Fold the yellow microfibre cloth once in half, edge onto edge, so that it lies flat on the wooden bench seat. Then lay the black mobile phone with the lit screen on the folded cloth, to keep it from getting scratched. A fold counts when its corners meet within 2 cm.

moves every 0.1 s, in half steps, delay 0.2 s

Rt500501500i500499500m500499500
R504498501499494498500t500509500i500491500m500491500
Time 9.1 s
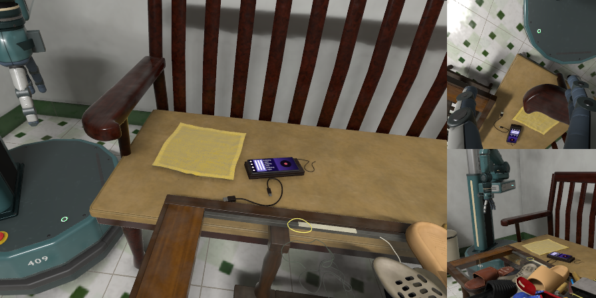C537 R419559357500600500456500590106t500437622i510562623m490562623e417446365

R512498498499486498500t500512500i500488500m500488500
R522498497497474497500t500511500i500489500m500489500
R532496496496462493500t500509499i500490499m500490499
R544494498495448491500t500507499i500490499m500490499
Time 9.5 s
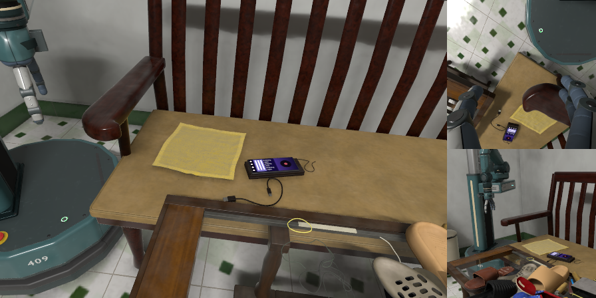C537 R422559356501600499446501584089t500447623i510551624m490551624e418445366

R555492501495436491500t500506500i500489500m500489500
R565492506494424489500t500506500i500488500m500488500
R573492511494412489500t500507500i500488500m500488500
R577492521492404490500t500507500i500488500m500488500
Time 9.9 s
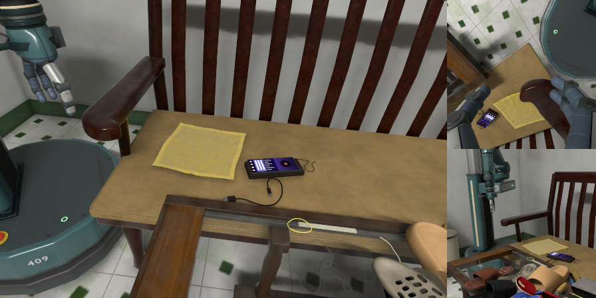C537 R434558357509600498414509551070t500455622i510539623m490539623e423445369

R577492527492400490500t500508500i500488500m500488500
R573492535493400492500t500508500i500488500m500488500
R568492539494400494500t500508500i500489500m500489500
R562492541492398496500t500510500i500495500m500495500
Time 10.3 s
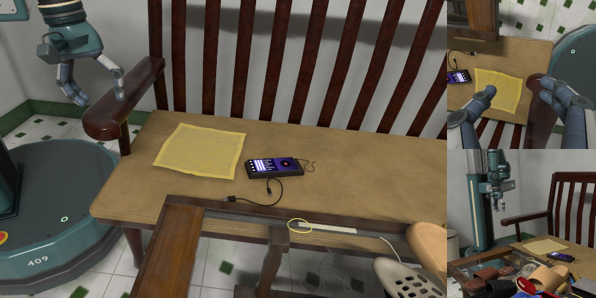C537 R451556363515599502404515478047t500464622i510526623m490526623e431445375

R557494544491398497500t500512500i500496500m500496500
R552496548492400496500t500512500
R547496547491400497500t500503499i500495499m500495499
R546496548491400499500t500510497i500490497m500490497
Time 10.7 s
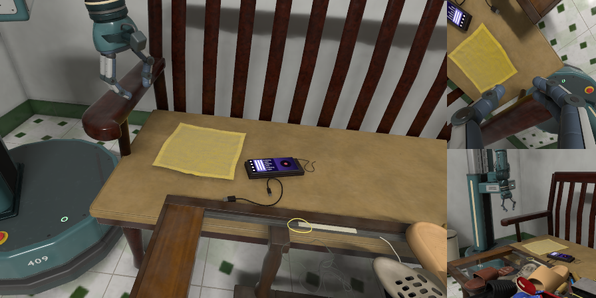C537 R465556374513599508455513412027t500478622i510519623m490519623e438446381

R542498549489402499500t500504499i500498499m500498499
R540498550489402499500t500511497i500495498m500495498
R538498551490402501500t500499502i500505502m500505502
R536498551490402501500
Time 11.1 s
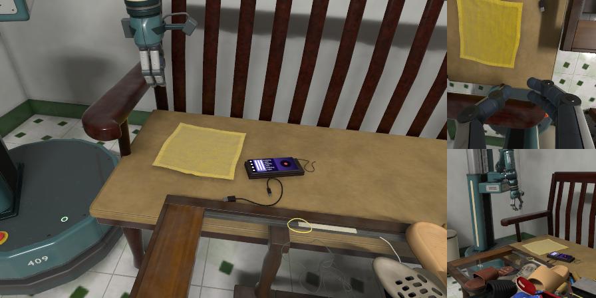C537 R474555385506600508528506404014t500485620i510513621m490513621e444448390

R534498552490402501500t500496502
R533500554490402501500
R533498556490402501500t500499500
R533498563494402502500
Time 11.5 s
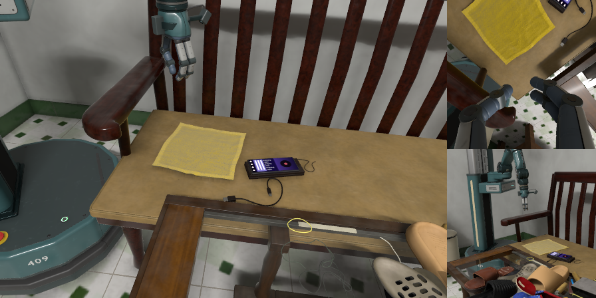C537 R482555396501600502586500449022t500482622i510518623m490518623e449450400

R535498573498400501500
R532500582500400500500
R529500587500400500500
R525498589501400497500
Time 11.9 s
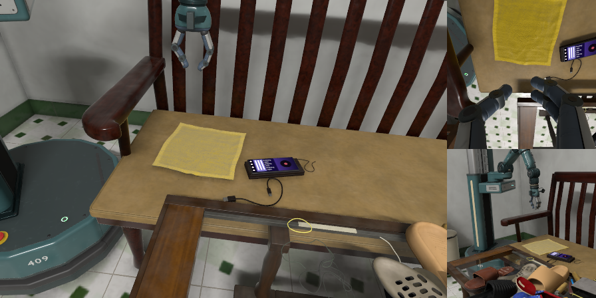C537 R489555413499600500598501522022t500481622i510518623m490518623e453453410

R520498586502402499500
R515498582500410500500
R510498575500422500500
R506500563502434499500
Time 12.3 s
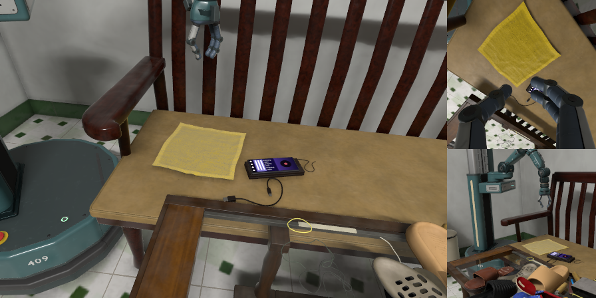C537 R493555429500600500565501576022t500481622i510518623m490518623e454456422

R503500552502446499500
R500498538502458499500
R501498527500470500500
R499498515500484500500
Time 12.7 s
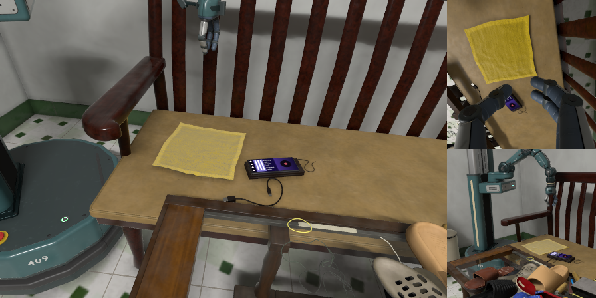C537 R494555442500600500526500597022t500481622i510518623m490518623e454458428

hold
hold
hold
hold
hold
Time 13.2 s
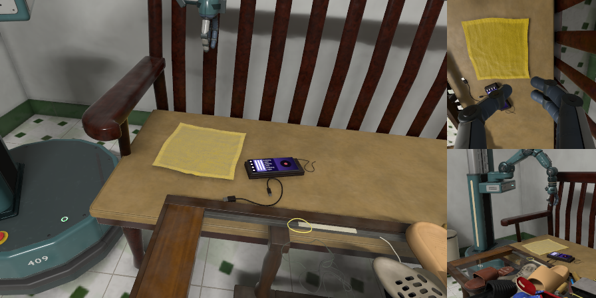C537 R494555443500600500522500598022t500481622i510518623m490518623e454459430

hold
R499498498
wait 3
R497504499
R497514499e501516496
R499524498e499528496
R499532498e498536501
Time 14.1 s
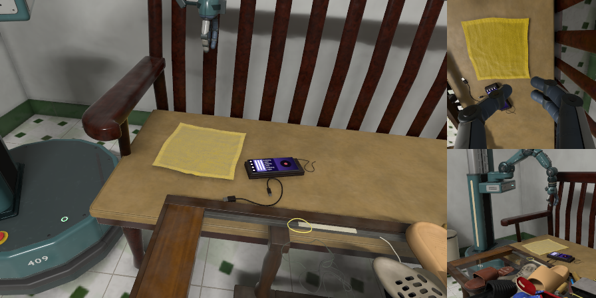C537 R494558443500600500522500598022t500481622i510518623m490518623e454460429

R498540501e500542500
R498548501e503546501
R499548498e504548501
R499542498e503544501
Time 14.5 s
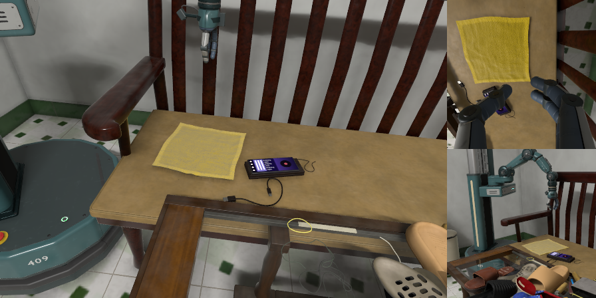C537 R494567443500600500522500598022t500481622i510518623m490518623e454469429

R499538498e500540500
R498538501e500540500
R497538499e500540500
R499540498e500540500
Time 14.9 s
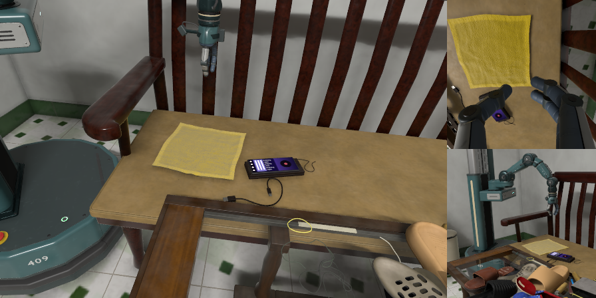C537 R494576443500600500522500598022t500481622i510518623m490518623e455478429

R500538500e501540502
R498536501e500538500
R497532499e498536501
R499538498e500542500
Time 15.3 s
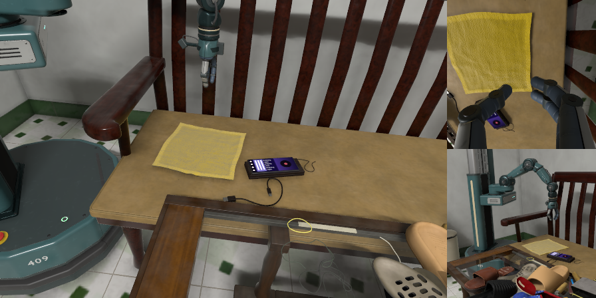C537 R494585443500600500522500598022t500481622i510518623m490518623e455487429

R500540500e500544500
R500540500e500542500
R497540499e500542500
R497540499e500542500
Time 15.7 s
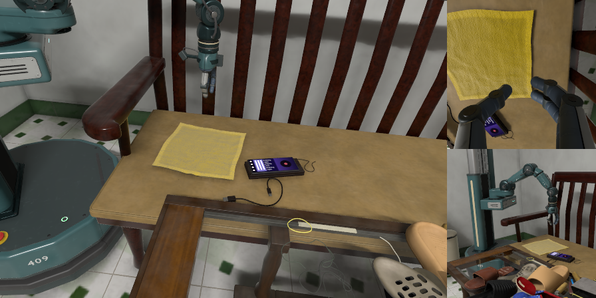C537 R494594443500600500522500598022t500481622i510518623m490518623e455496429

R499540498e500542500
R500540500e500542500
R500540500e500542500
R499538498e500540500
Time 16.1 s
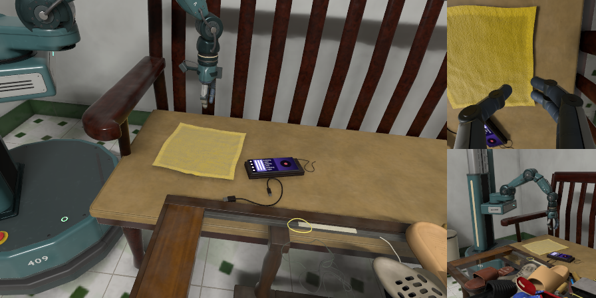C537 R494603443500600500522500598022t500481622i510518623m490518623e455505429

R499538498e500540500
R498538501e500540500
R498536501e500538500
R500528500e498534501
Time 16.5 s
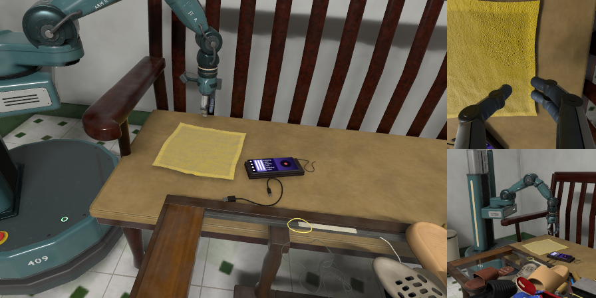C537 R494612443500600500522500598022t500481622i510518623m490518623e455514429

R499518498e496526499
R499508498
hold
R500500500
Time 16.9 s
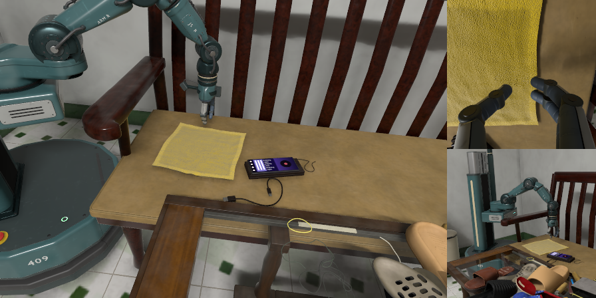C537 R494615443500600500522500598022t500481622i510518623m490518623e454519429

hold
hold
R504516499
R508530499
R509538501
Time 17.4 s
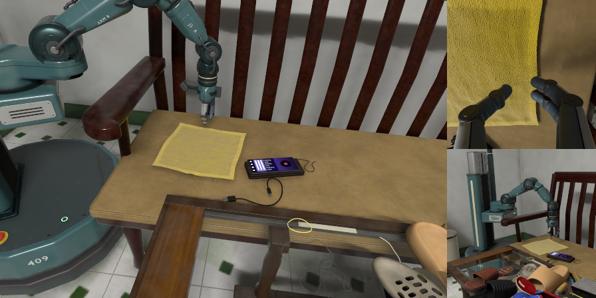C537 R494615443500600500522500598022t500481622i510518623m490518623e455520429

R509540501
R506532500
R502522499
R500516500
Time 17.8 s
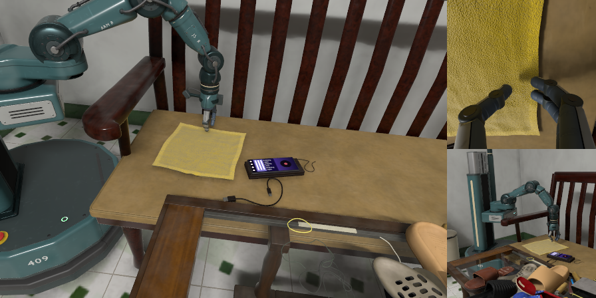C537 R496624443499600500522500598022t500481622i510518623m490518623e458527430

R500514500
R499508498
R499504498
hold
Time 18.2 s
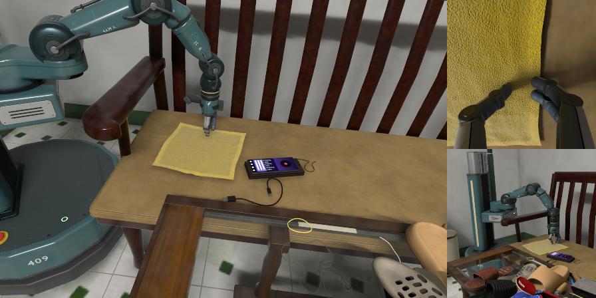C537 R496627443500600500522500598022t500481622i510518623m490518623e459529431

hold
Rt500505500i500495500m500495500
R499502498
Rt500505500
R499502498t500505500i500495500m500495500
Rt500505500i500495500m500495500
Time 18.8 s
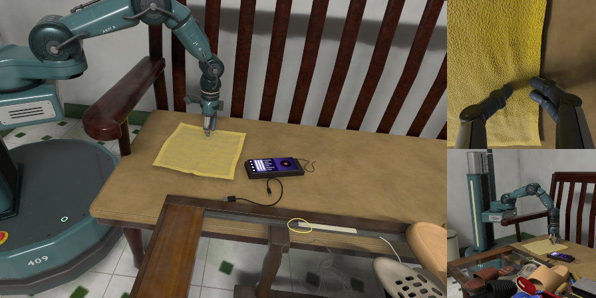C537 R496627443500600500522500598015t500484622i510514623m490514623e459529430

Rt500506500i500495500m500495500
Rt500506500i500495500m500495500
Rt500506500i500495500m500495500
Rt500506499i500495500m500495500
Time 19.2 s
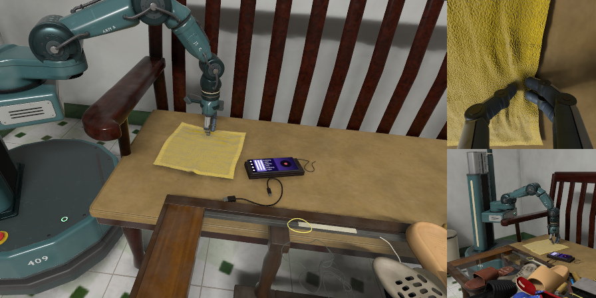C537 R496627443500600500522500598008t500488623i510510623m490510623e459529430

Rt500507499i500495500m500495500
Rt500502499i500494500m500494500
Ri500494500m500494500
Ri500493499m500493499
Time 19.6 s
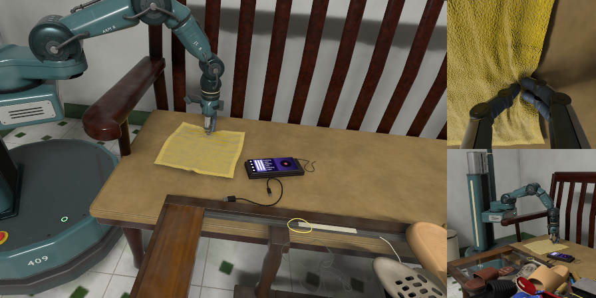C537 R496627443500600500522500598001t500490624i510506624m490506624e459528430

Rt500507497i500496498m500496498
Rt500512496i500494497m500494497
Rt500515494i500492496m500492496
R497502497
R495486491i500491496m500491496
R493468479502500499500
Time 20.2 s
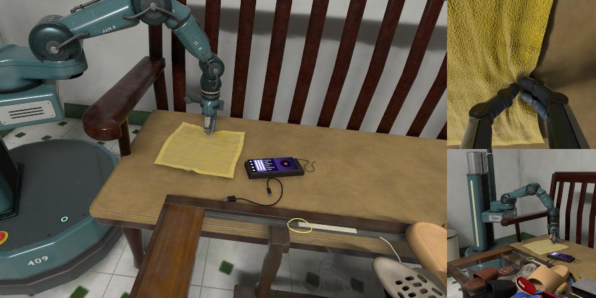C537 R496627443500600500522500598000t500491623i510505624m490505624e459528431

R490456463511498496500
R487452449522500495500
R484460440530500494500
R485472435534500493500
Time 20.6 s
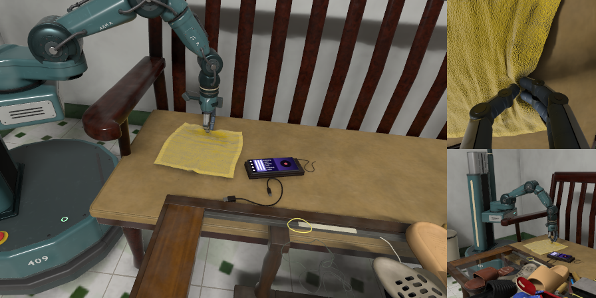C537 R495620438502600506521494598000t500491623i510505624m490505624e456519422

R485482435535500492500
R485490437535498492500
R485496437535498492500
R485500435535500492500
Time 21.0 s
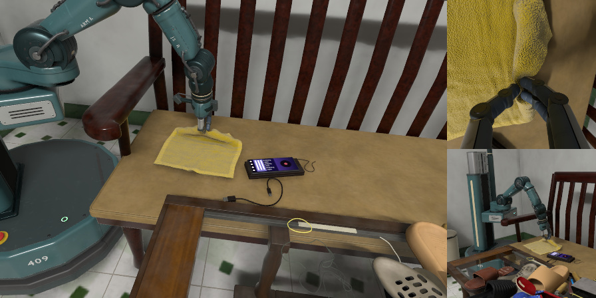C537 R492614423507594533520466592000t500491623i510505624m490505624e452515402

R484508434535500492500
R486516433535500491500
R488526439527500491500
R487532448517500494500
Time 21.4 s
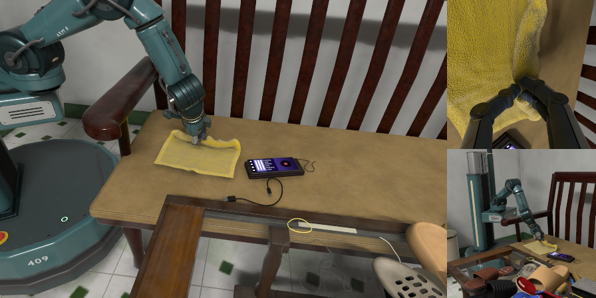C537 R489616409512582556518442580000t500492623i510506625m490506624e451521382

R491530465
R493526479
R497514492500498500500
R499504498
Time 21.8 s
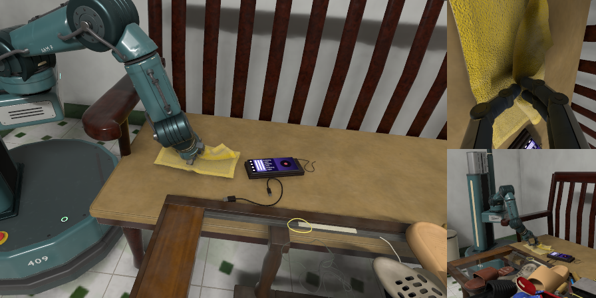C537 R487622401514577563516436575000t500492623i510506625m490506625e452529373

R498500501
hold
hold
hold
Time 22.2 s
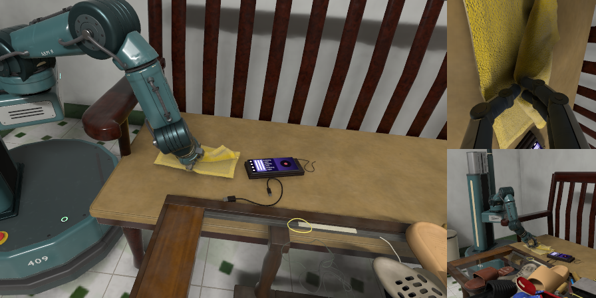C537 R487623400514576563516436575000t500492623i510506625m490506625e452530373

Rt500507496i500495496m500495496
Rt500499498i500503498m500503498
Rt500493500i500508499m500508499
R500498500t500491500i500509499m500509499
Ri500508500
Ri500504500m500504500
Rt500499500
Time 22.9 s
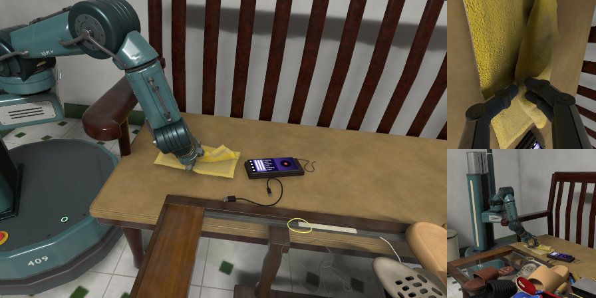C537 R487623400514576563516436575013t500486622i510513623m490513623e452530373

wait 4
R498496501
R498484494498500501500
R497472491494500502500
R499468498484500503500
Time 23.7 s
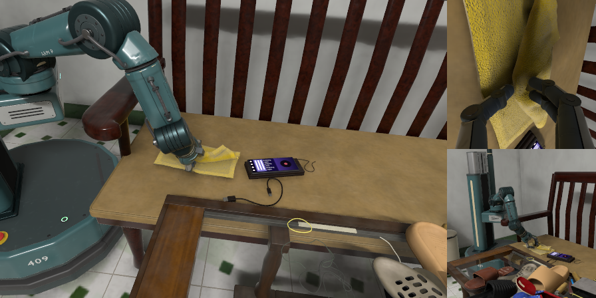C537 R487623400513577563516436575017t500484622i510515623m490515623e451528373

R501472510475500506500
R504480518469500508500
R504486520466500507500
R504490520468500506500
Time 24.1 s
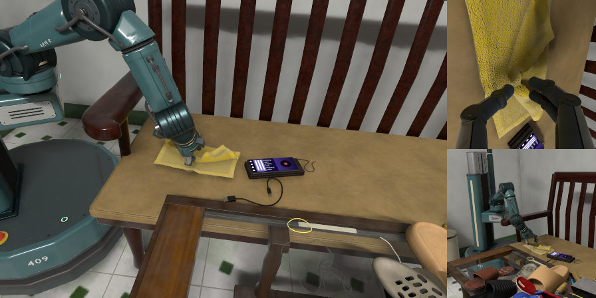C537 R487617400511585552518447583017t500484622i510515623m490515623e450520380

R504492520468500506500
R505492522466500507500
R503494522467500509500
R506494523469500508500
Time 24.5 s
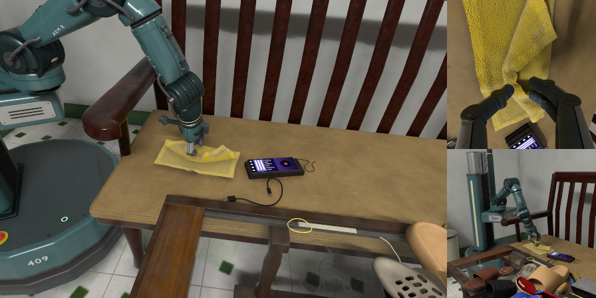C537 R488615404506595529520470593017t500484622i510515623m490515623e450514392

R506492523468500506500
R505494522474500504500
R504496518480502504500
R501496510
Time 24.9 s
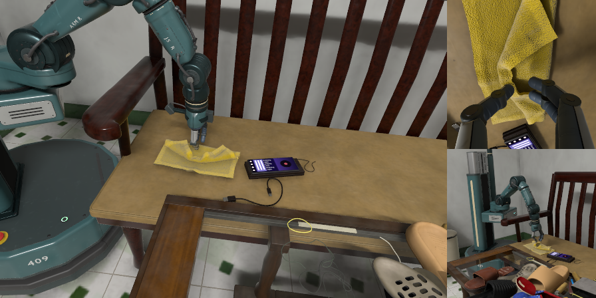C537 R489614409501600507520493598017t500484622i510515623m490515623e452513404

hold
hold
hold
R499512517501500502500
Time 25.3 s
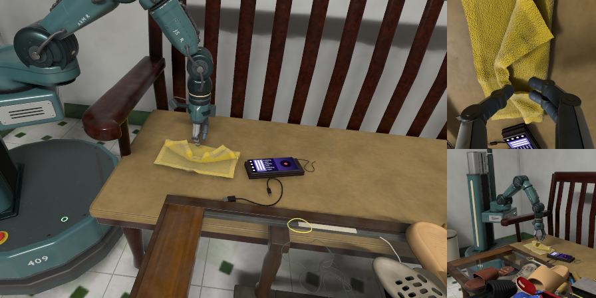C537 R490614410500600500521500598017t500484622i510515623m490515623e452513407

R496528531499500504500
R483542525501500510500
R465546509504500513500
R443530494505500515500
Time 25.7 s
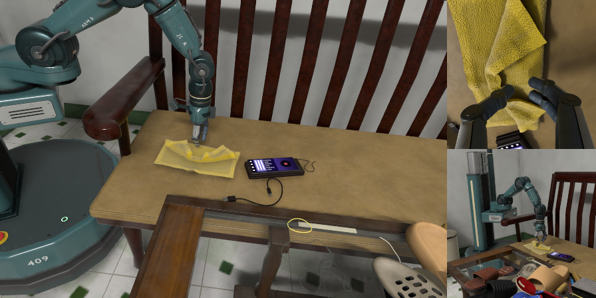C537 R488619415495600501522500598017t500484622i510515623m490515623e455517410

R425508485503500516500
R422496475503500516500
R427490465503498516500
R441480463504500513500
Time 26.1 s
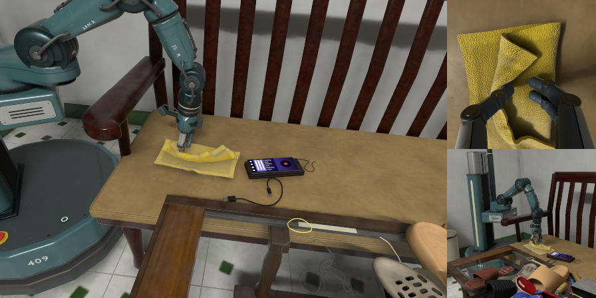C537 R474623412484599503521500598017t500484622i510515623m490515623e454517407

R462468468503500509500
R506464485
R551466502
R575474509
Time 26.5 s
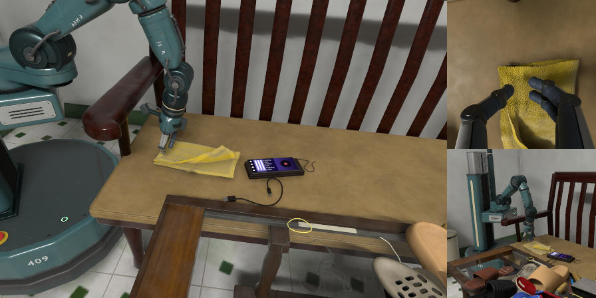C537 R468616406477597505521500598017t500484622i510515623m490515623e451512402

R578484508
R570490506
R554492505
R528496503500500500500
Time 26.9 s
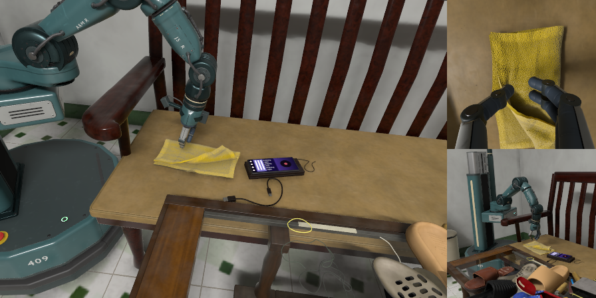C537 R483613407477597505521500598017t500484622i510515623m490515623e455517404

R509498501
hold
hold
hold
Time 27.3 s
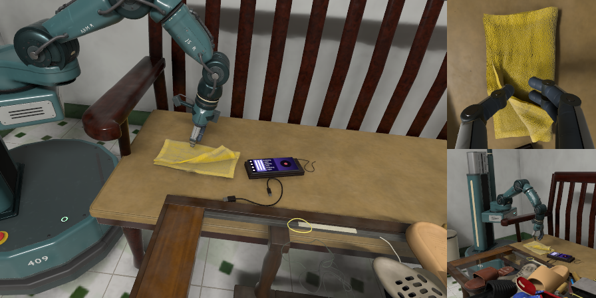C537 R487613408477597505521500598017t500484622i510515623m490515623e457520404

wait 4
R505510515499500496500
R512522530497500492500
R518536536498500488500
R523548530497500484500
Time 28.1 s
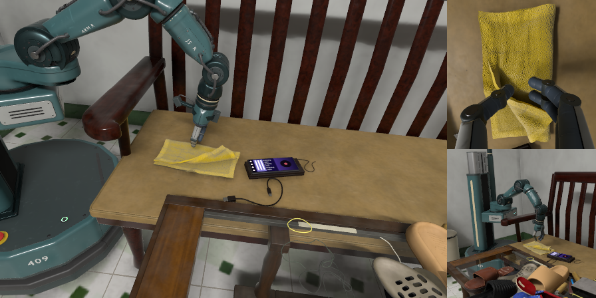C537 R489616412480598504521500598017t500484622i510515623m490515623e457521407

R536540507496500480500
R550526479495500478500
R561510463496500480500
R565500460497500484500
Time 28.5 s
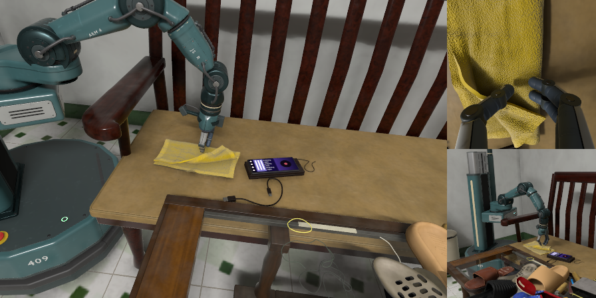C537 R498624412494600501521500598017t500484622i510515623m490515623e460526409

R558494451499500490500
R547488440
R538480437499500498500
R531472441
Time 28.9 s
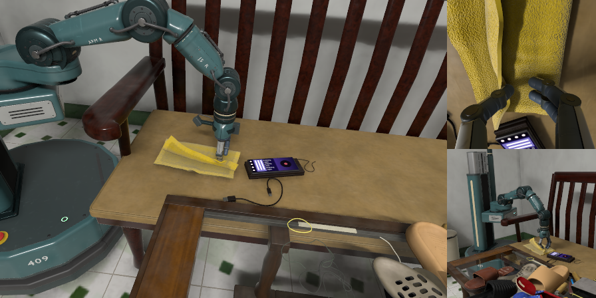C537 R510622400499600500521500598017t500484622i510515623m490515623e462533403

R524464458
R516464478
R508476493
hold
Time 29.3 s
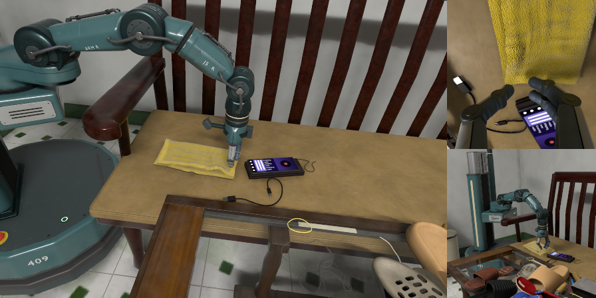C537 R515616393500600500521500598017t500484622i510515623m490515623e463536398

hold
hold
hold
R506498504500498494500t500491500i500509500m500509500
R515498508501496489500t500483500i500517500m500517500
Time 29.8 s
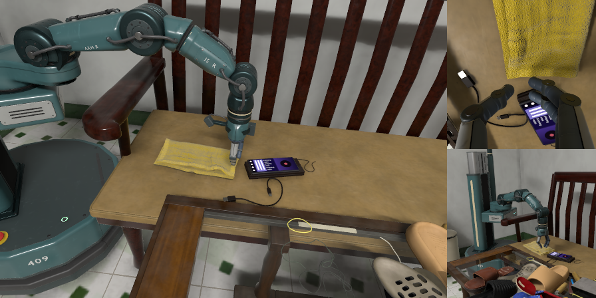C537 R516615393500600500521500598018t500484622i510515623m490515623e463536398

R518496509501494483500t500476500i500524500m500524500
R520498510501490477500t500475500i500526500m500526500
R520498510499490473500
R520498510499490471500
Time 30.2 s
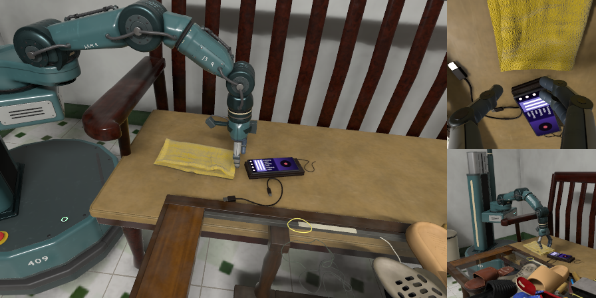C537 R520615395512599501516497599061t500462623i510537624m490537624e462532398

R521498512501488470500
R521498512501488470500
R522498509501490472500
R522498509500490475500
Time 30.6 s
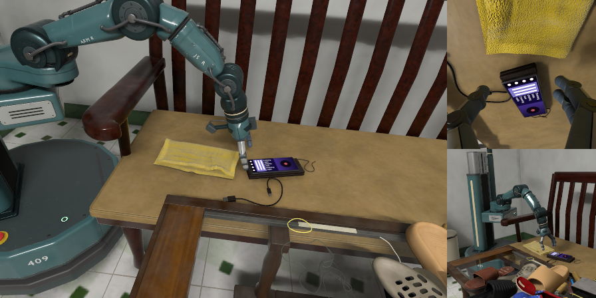C537 R525615397533594503507495600081t500452623i510547623m490547623e460527398

R520498508500492481500
R515498508499494485500
R508498506
R501498502501500497500
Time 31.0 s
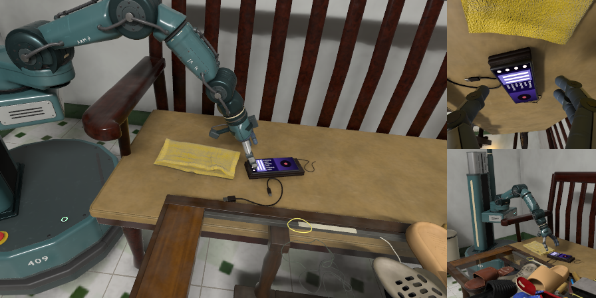C537 R530615399547588505500494600081t500452622i510547623m490547623e459528397

hold
hold
R515500499
R533504497499498498500
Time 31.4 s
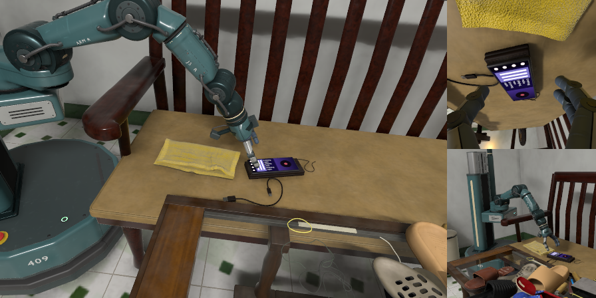C537 R530615399547588506500494600081t500452622i510547623m490547623e459528397

R550510498
R558516496501498496500
R554524497
R541530497
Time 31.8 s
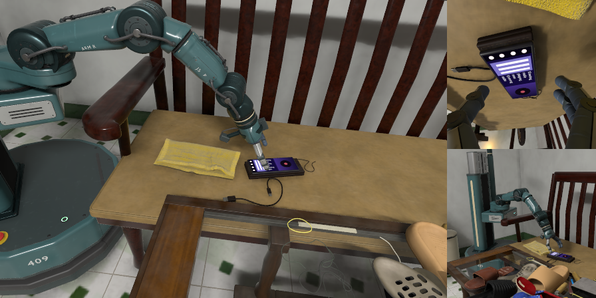C537 R540618399548587506498493600081t500452622i510547623m490547623e463539398

R523528499
R508520499
R502510499
R498502501
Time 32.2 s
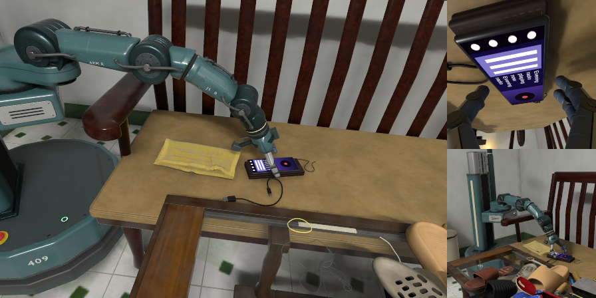C537 R546624398549587507498493600081t500452622i510547623m490547623e464553399

hold
hold
hold
hold
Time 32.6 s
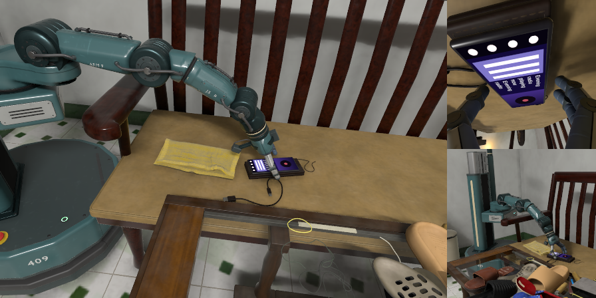C537 R546624398549587507498493600081t500452622i510547623m490547623e464554399

Rt500513500i500485501
Ri500484501
Rt500512500i500484500
Rt500506499i500488499
Rt500509498i500484498
Rt500511498
Rt500515498i500484498
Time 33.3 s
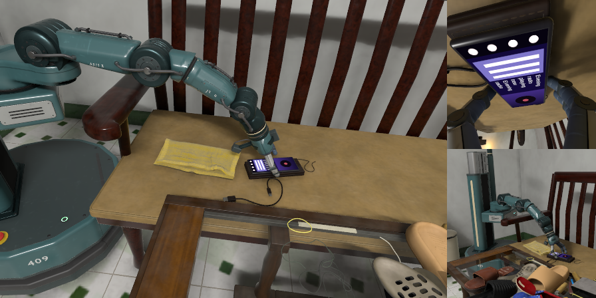C537 R546624398549587507498493600064t500463622i510535624m490547623e464554399

Rt500519497
Rt500521497
Rt500521496
hold
hold
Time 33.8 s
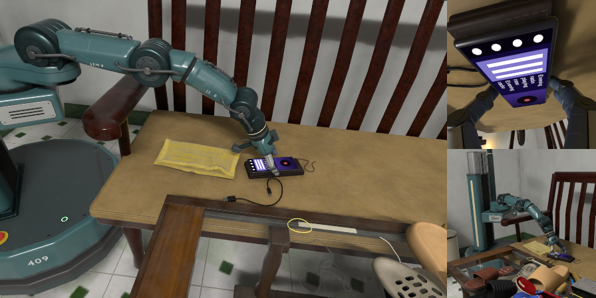C537 R546624398549587507498493600062t500467622i510539624m490547623e464554399

hold
hold
R500496500
R500492500
R498484501
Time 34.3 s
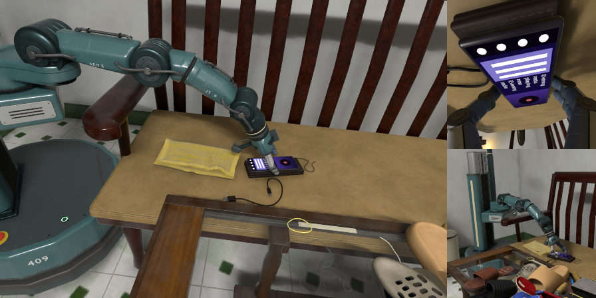C537 R546624398549587507498493600061t500469621i510540624m490547623e464554399

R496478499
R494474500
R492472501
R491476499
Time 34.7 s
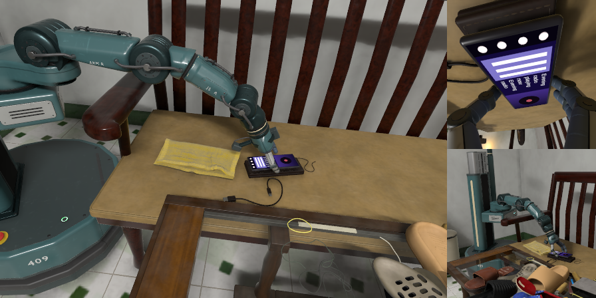C537 R546621398549587507498493600061t500469621i510540624m490547623e464549399

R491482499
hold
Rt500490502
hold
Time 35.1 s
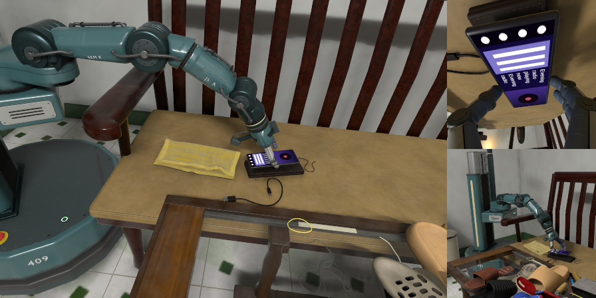C537 R544617398549587507498493600040t500482619i510524623m490547623e464544398

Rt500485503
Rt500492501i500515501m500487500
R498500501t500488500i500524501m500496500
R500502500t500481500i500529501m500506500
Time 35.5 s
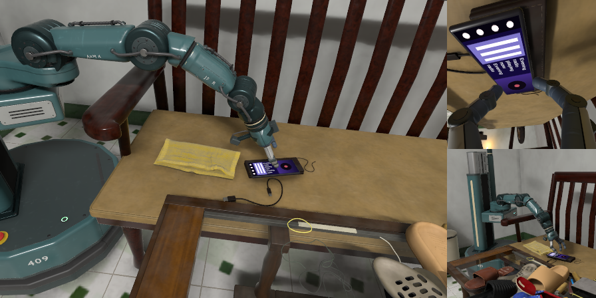C537 R544617398549587507498493600053t500466622i510521622m490546623e464544398

R500502500500498500500t500484500i500523500m500512500
R499500498t500488500
R499500498502498499500
R501502497
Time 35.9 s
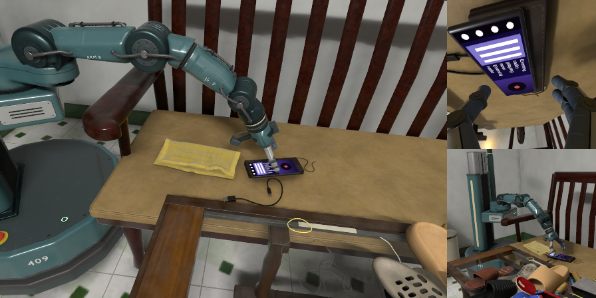C537 R544618398549587507497493600085t500450623i510549624m490550624e464545398

R501502497
R499502498500498500500m500501500
R499502498501496497500
R499502498
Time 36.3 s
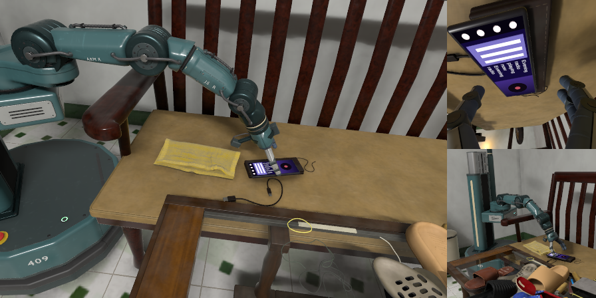C537 R545619398549587508497492600092t500446623i510553623m490552623e464547397

R500502500502498499500
R500502500
R500502500500498500500
R499500498
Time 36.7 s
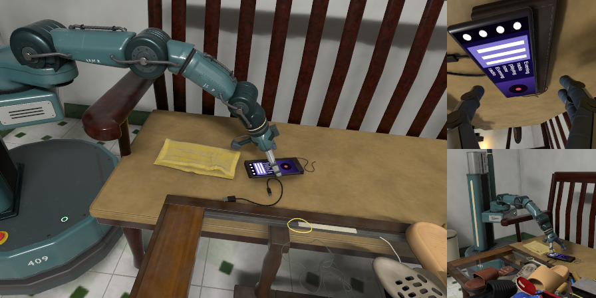C537 R545620397549586510495491599093t500446623i510553623m490553623e464548396

hold
hold
hold
R500510500
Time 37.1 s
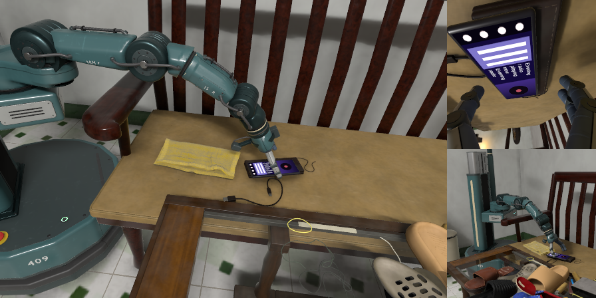C537 R545620397549586511494491599093t500446623i510553623m490553623e464549396

R499520503
R498522507
R497514511
R497506509
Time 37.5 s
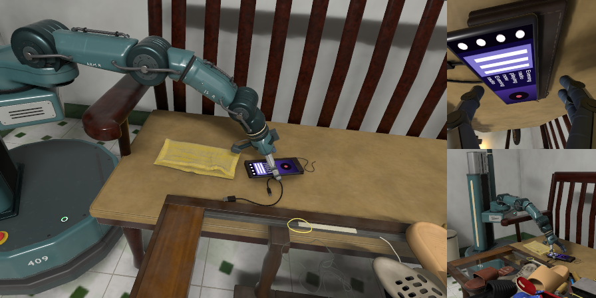C537 R545624398549586511494491599093t500446623i510553623m490553623e464553397

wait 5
Rt500501500
Rt500501500
Rt500501499
hold
hold
Ri500489501
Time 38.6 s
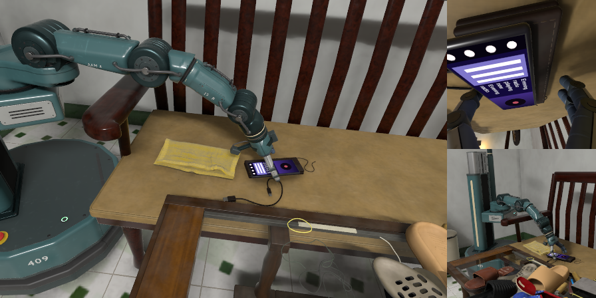C537 R545625399549586511494491599093t500446622i510553623m490553623e464553397

Rt500504501i500483502
Rt500516503i500483502
Rt500521503i500484500
Rt500521502i500486499
Rt500520500i500484499
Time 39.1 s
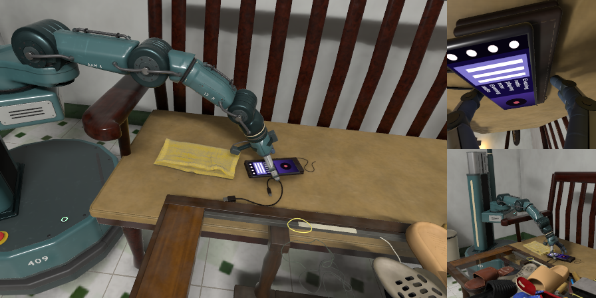C537 R545625399549586511494491599078t500453623i510539625m490553623e464553397

R498498501t500515499i500484498
Rt500510499
Rt500506498
Rt500502497
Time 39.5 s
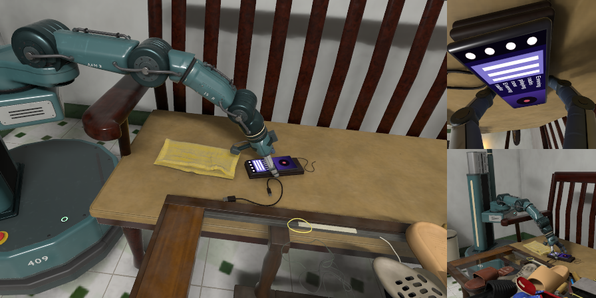C537 R545625399549586510494492599067t500464625i510536625m490553623e464553397

Rt500500497
Rt500501497
Rt500505497
Rt500508498i500490499
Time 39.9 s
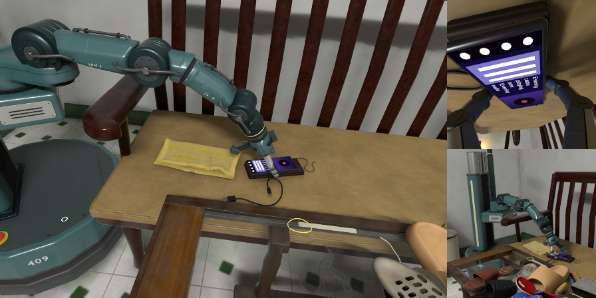C537 R545625399549586511494491599070t500458622i510531625m490553623e464553397

hold
R499496498
hold
R498496501
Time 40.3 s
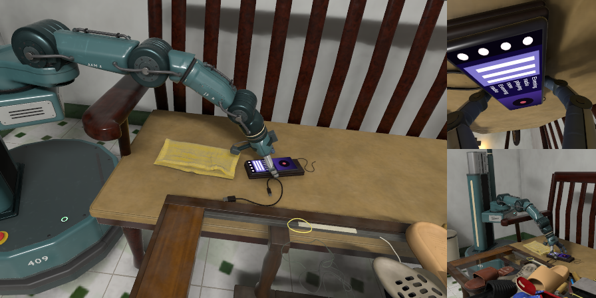C537 R545625398549586511494491599069t500459620i510531625m490553623e464553397

hold
hold
hold
R498494501
R498492501
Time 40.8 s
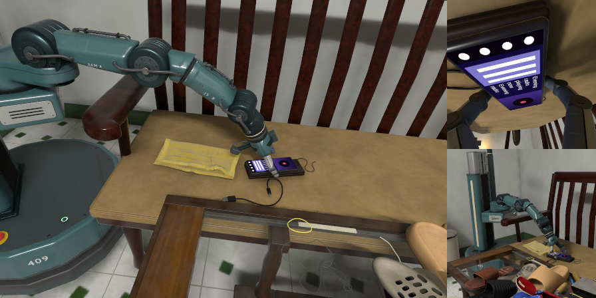C537 R545625399549586511494491599069t500459620i510531625m490553623e464553397

R497490499
R497488499
R497484499
R496484499
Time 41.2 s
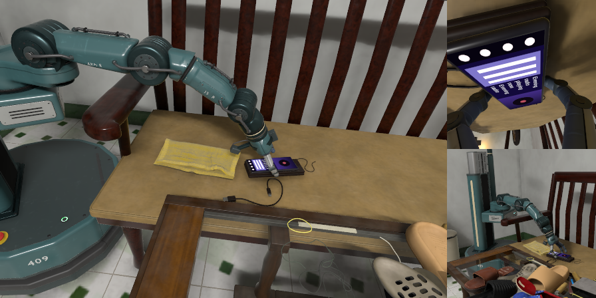C537 R545623399549586511494491599069t500459620i510531625m490553623e464551397

R496484499
R496486501
hold
R496494501
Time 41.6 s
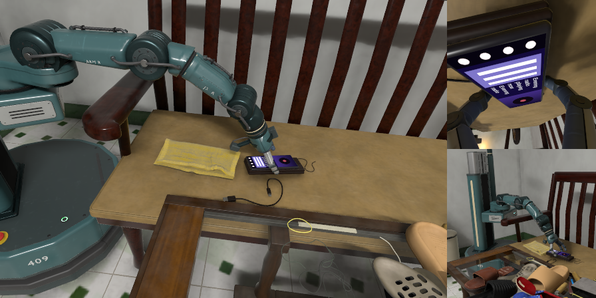C537 R544621398550586511494491599069t500459620i510531625m490553623e464548397

hold
hold
hold
hold
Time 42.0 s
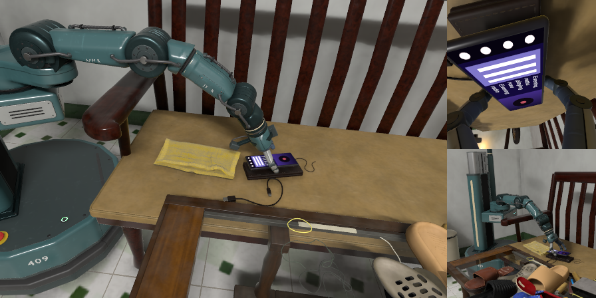C537 R544621399549586510494491599069t500459620i510531625m490553623e464547397

hold
R500498500
hold
R498498501
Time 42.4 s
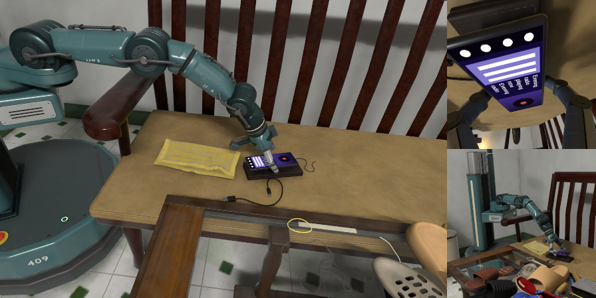C537 R544621399549586511494491599069t500459620i510531625m490553623e464547397

hold
hold
R480490504
R460482507501504502500
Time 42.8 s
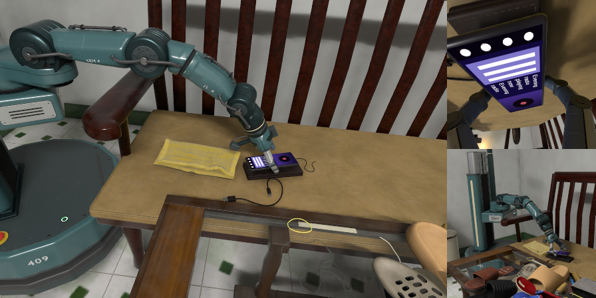C537 R544621399549586511494491599069t500459620i510531625m490553623e464548397

R441474511501512510500
R427474516503518520500
R425478516504522524500
R429482513502524525500
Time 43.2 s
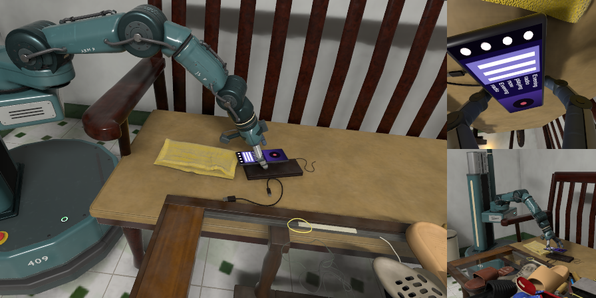C537 R531616401542590507505490599069t500459620i510531625m490553623e461532398

R432486512502524525500
R433490514503526527500
R425494515503526527500
R419496516502524525500
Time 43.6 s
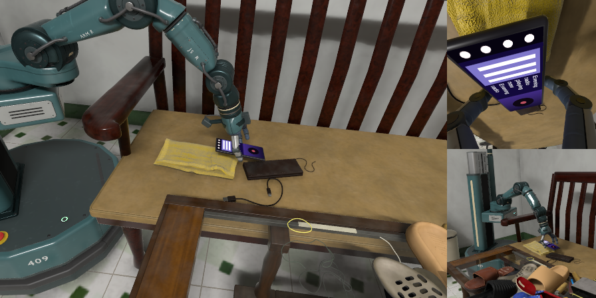C537 R517614403528596503522491597069t500459620i510531625m490553623e458522402

R411502517502516518500
R409510518501508510500
R429520513
R454530507
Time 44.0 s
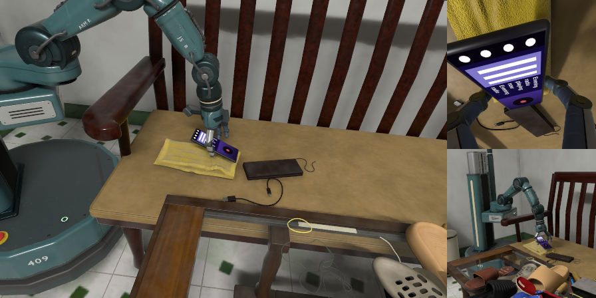C537 R496616407515599501536493593069t500459620i510531625m490553623e453514405

R474532504
R486528503
R494526502
R498522501
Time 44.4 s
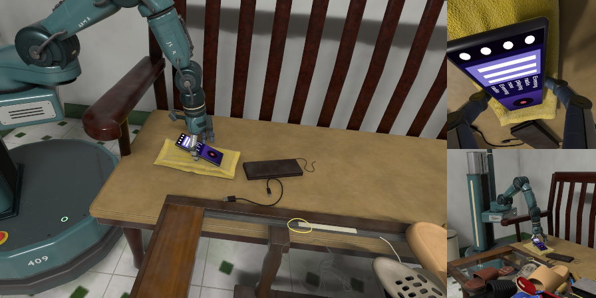C537 R491623408515599501536493593069t500459620i510531625m490553623e454516406

R500512500
hold
R497498499
hold
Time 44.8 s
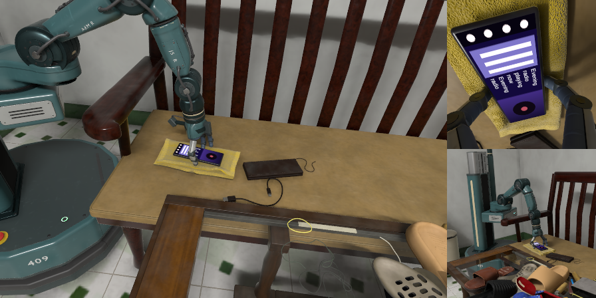C537 R491625408515599501536493593069t500459620i510531625m490553623e456518406

R500500500t500496502i500511499m500492500
Rt500485502i500526497m500500499
Rt500483501i500530495
Rt500485500m500504500
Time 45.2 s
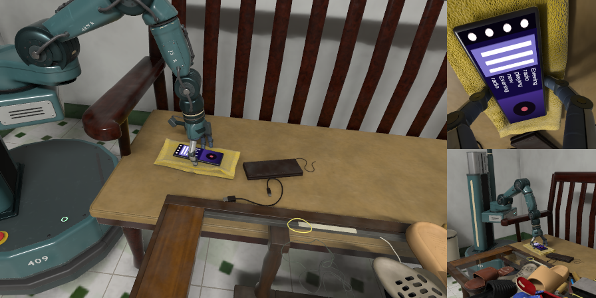C537 R492626408515599501535493593081t500452622i510545624m490550623e456519406

Rt500490498i500507498
Ri500497501
R497496499i500494502
R497486499i500495502
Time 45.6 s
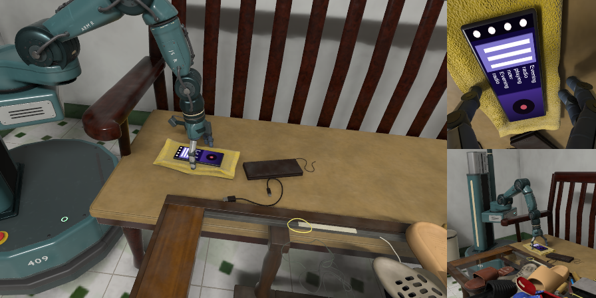C537 R492626408515599501535493593100t500442622i510558621m490553623e456519406

R500474500t500499500
R500456500t500503501
R500438500t500506501
R500420500
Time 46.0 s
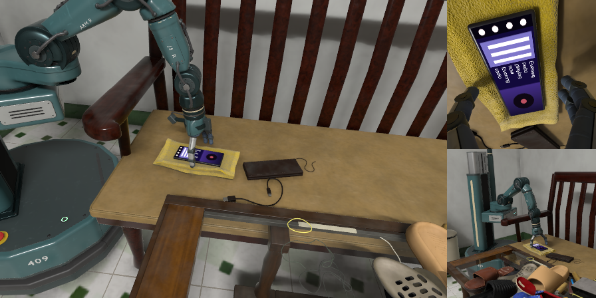C537 R491620408515599501535493593099t500440621i510554623m490553623e453514406

R498410501
R498422501e458462493
R498446501e470478493
R500472500
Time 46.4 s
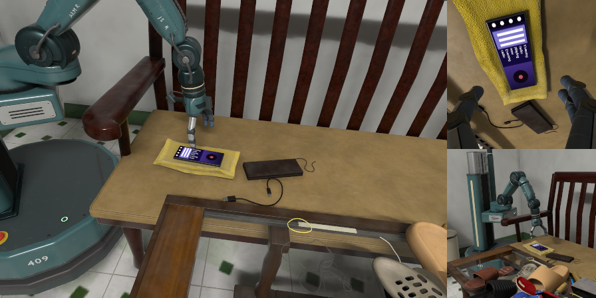C537 R491603408515599501536493593094t500445622i510554623m490553623e444504405

R500490500
hold
hold
hold
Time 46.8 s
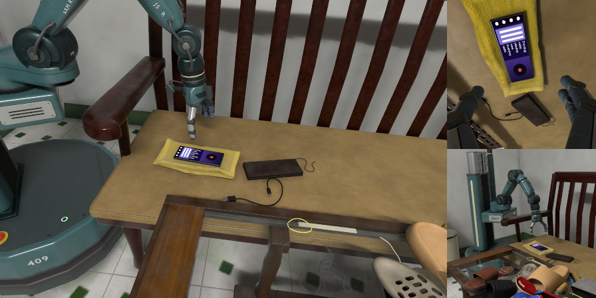C537 R491599408515599501536493593094t500446622i510554623m490553623e442503405

hold
hold
hold
hold
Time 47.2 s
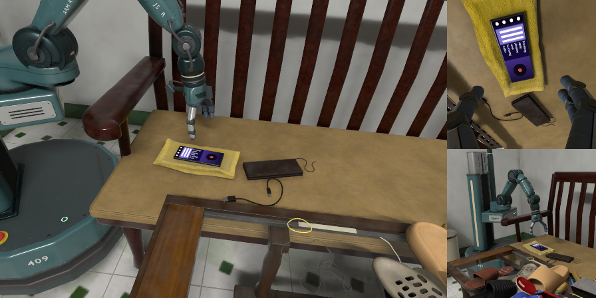C537 R491599408515599501536493593094t500446622i510554623m490553623e442503405

hold
hold
hold
hold
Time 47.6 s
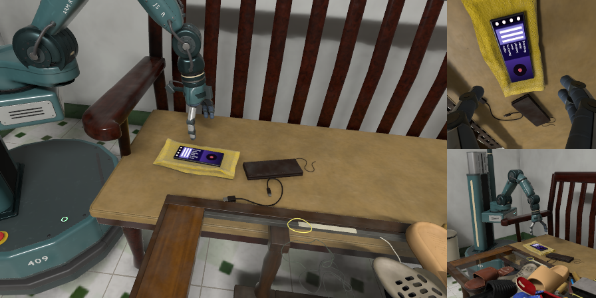C537 R491599408515599501536493593094t500446622i510554623m490553623e442503405

done
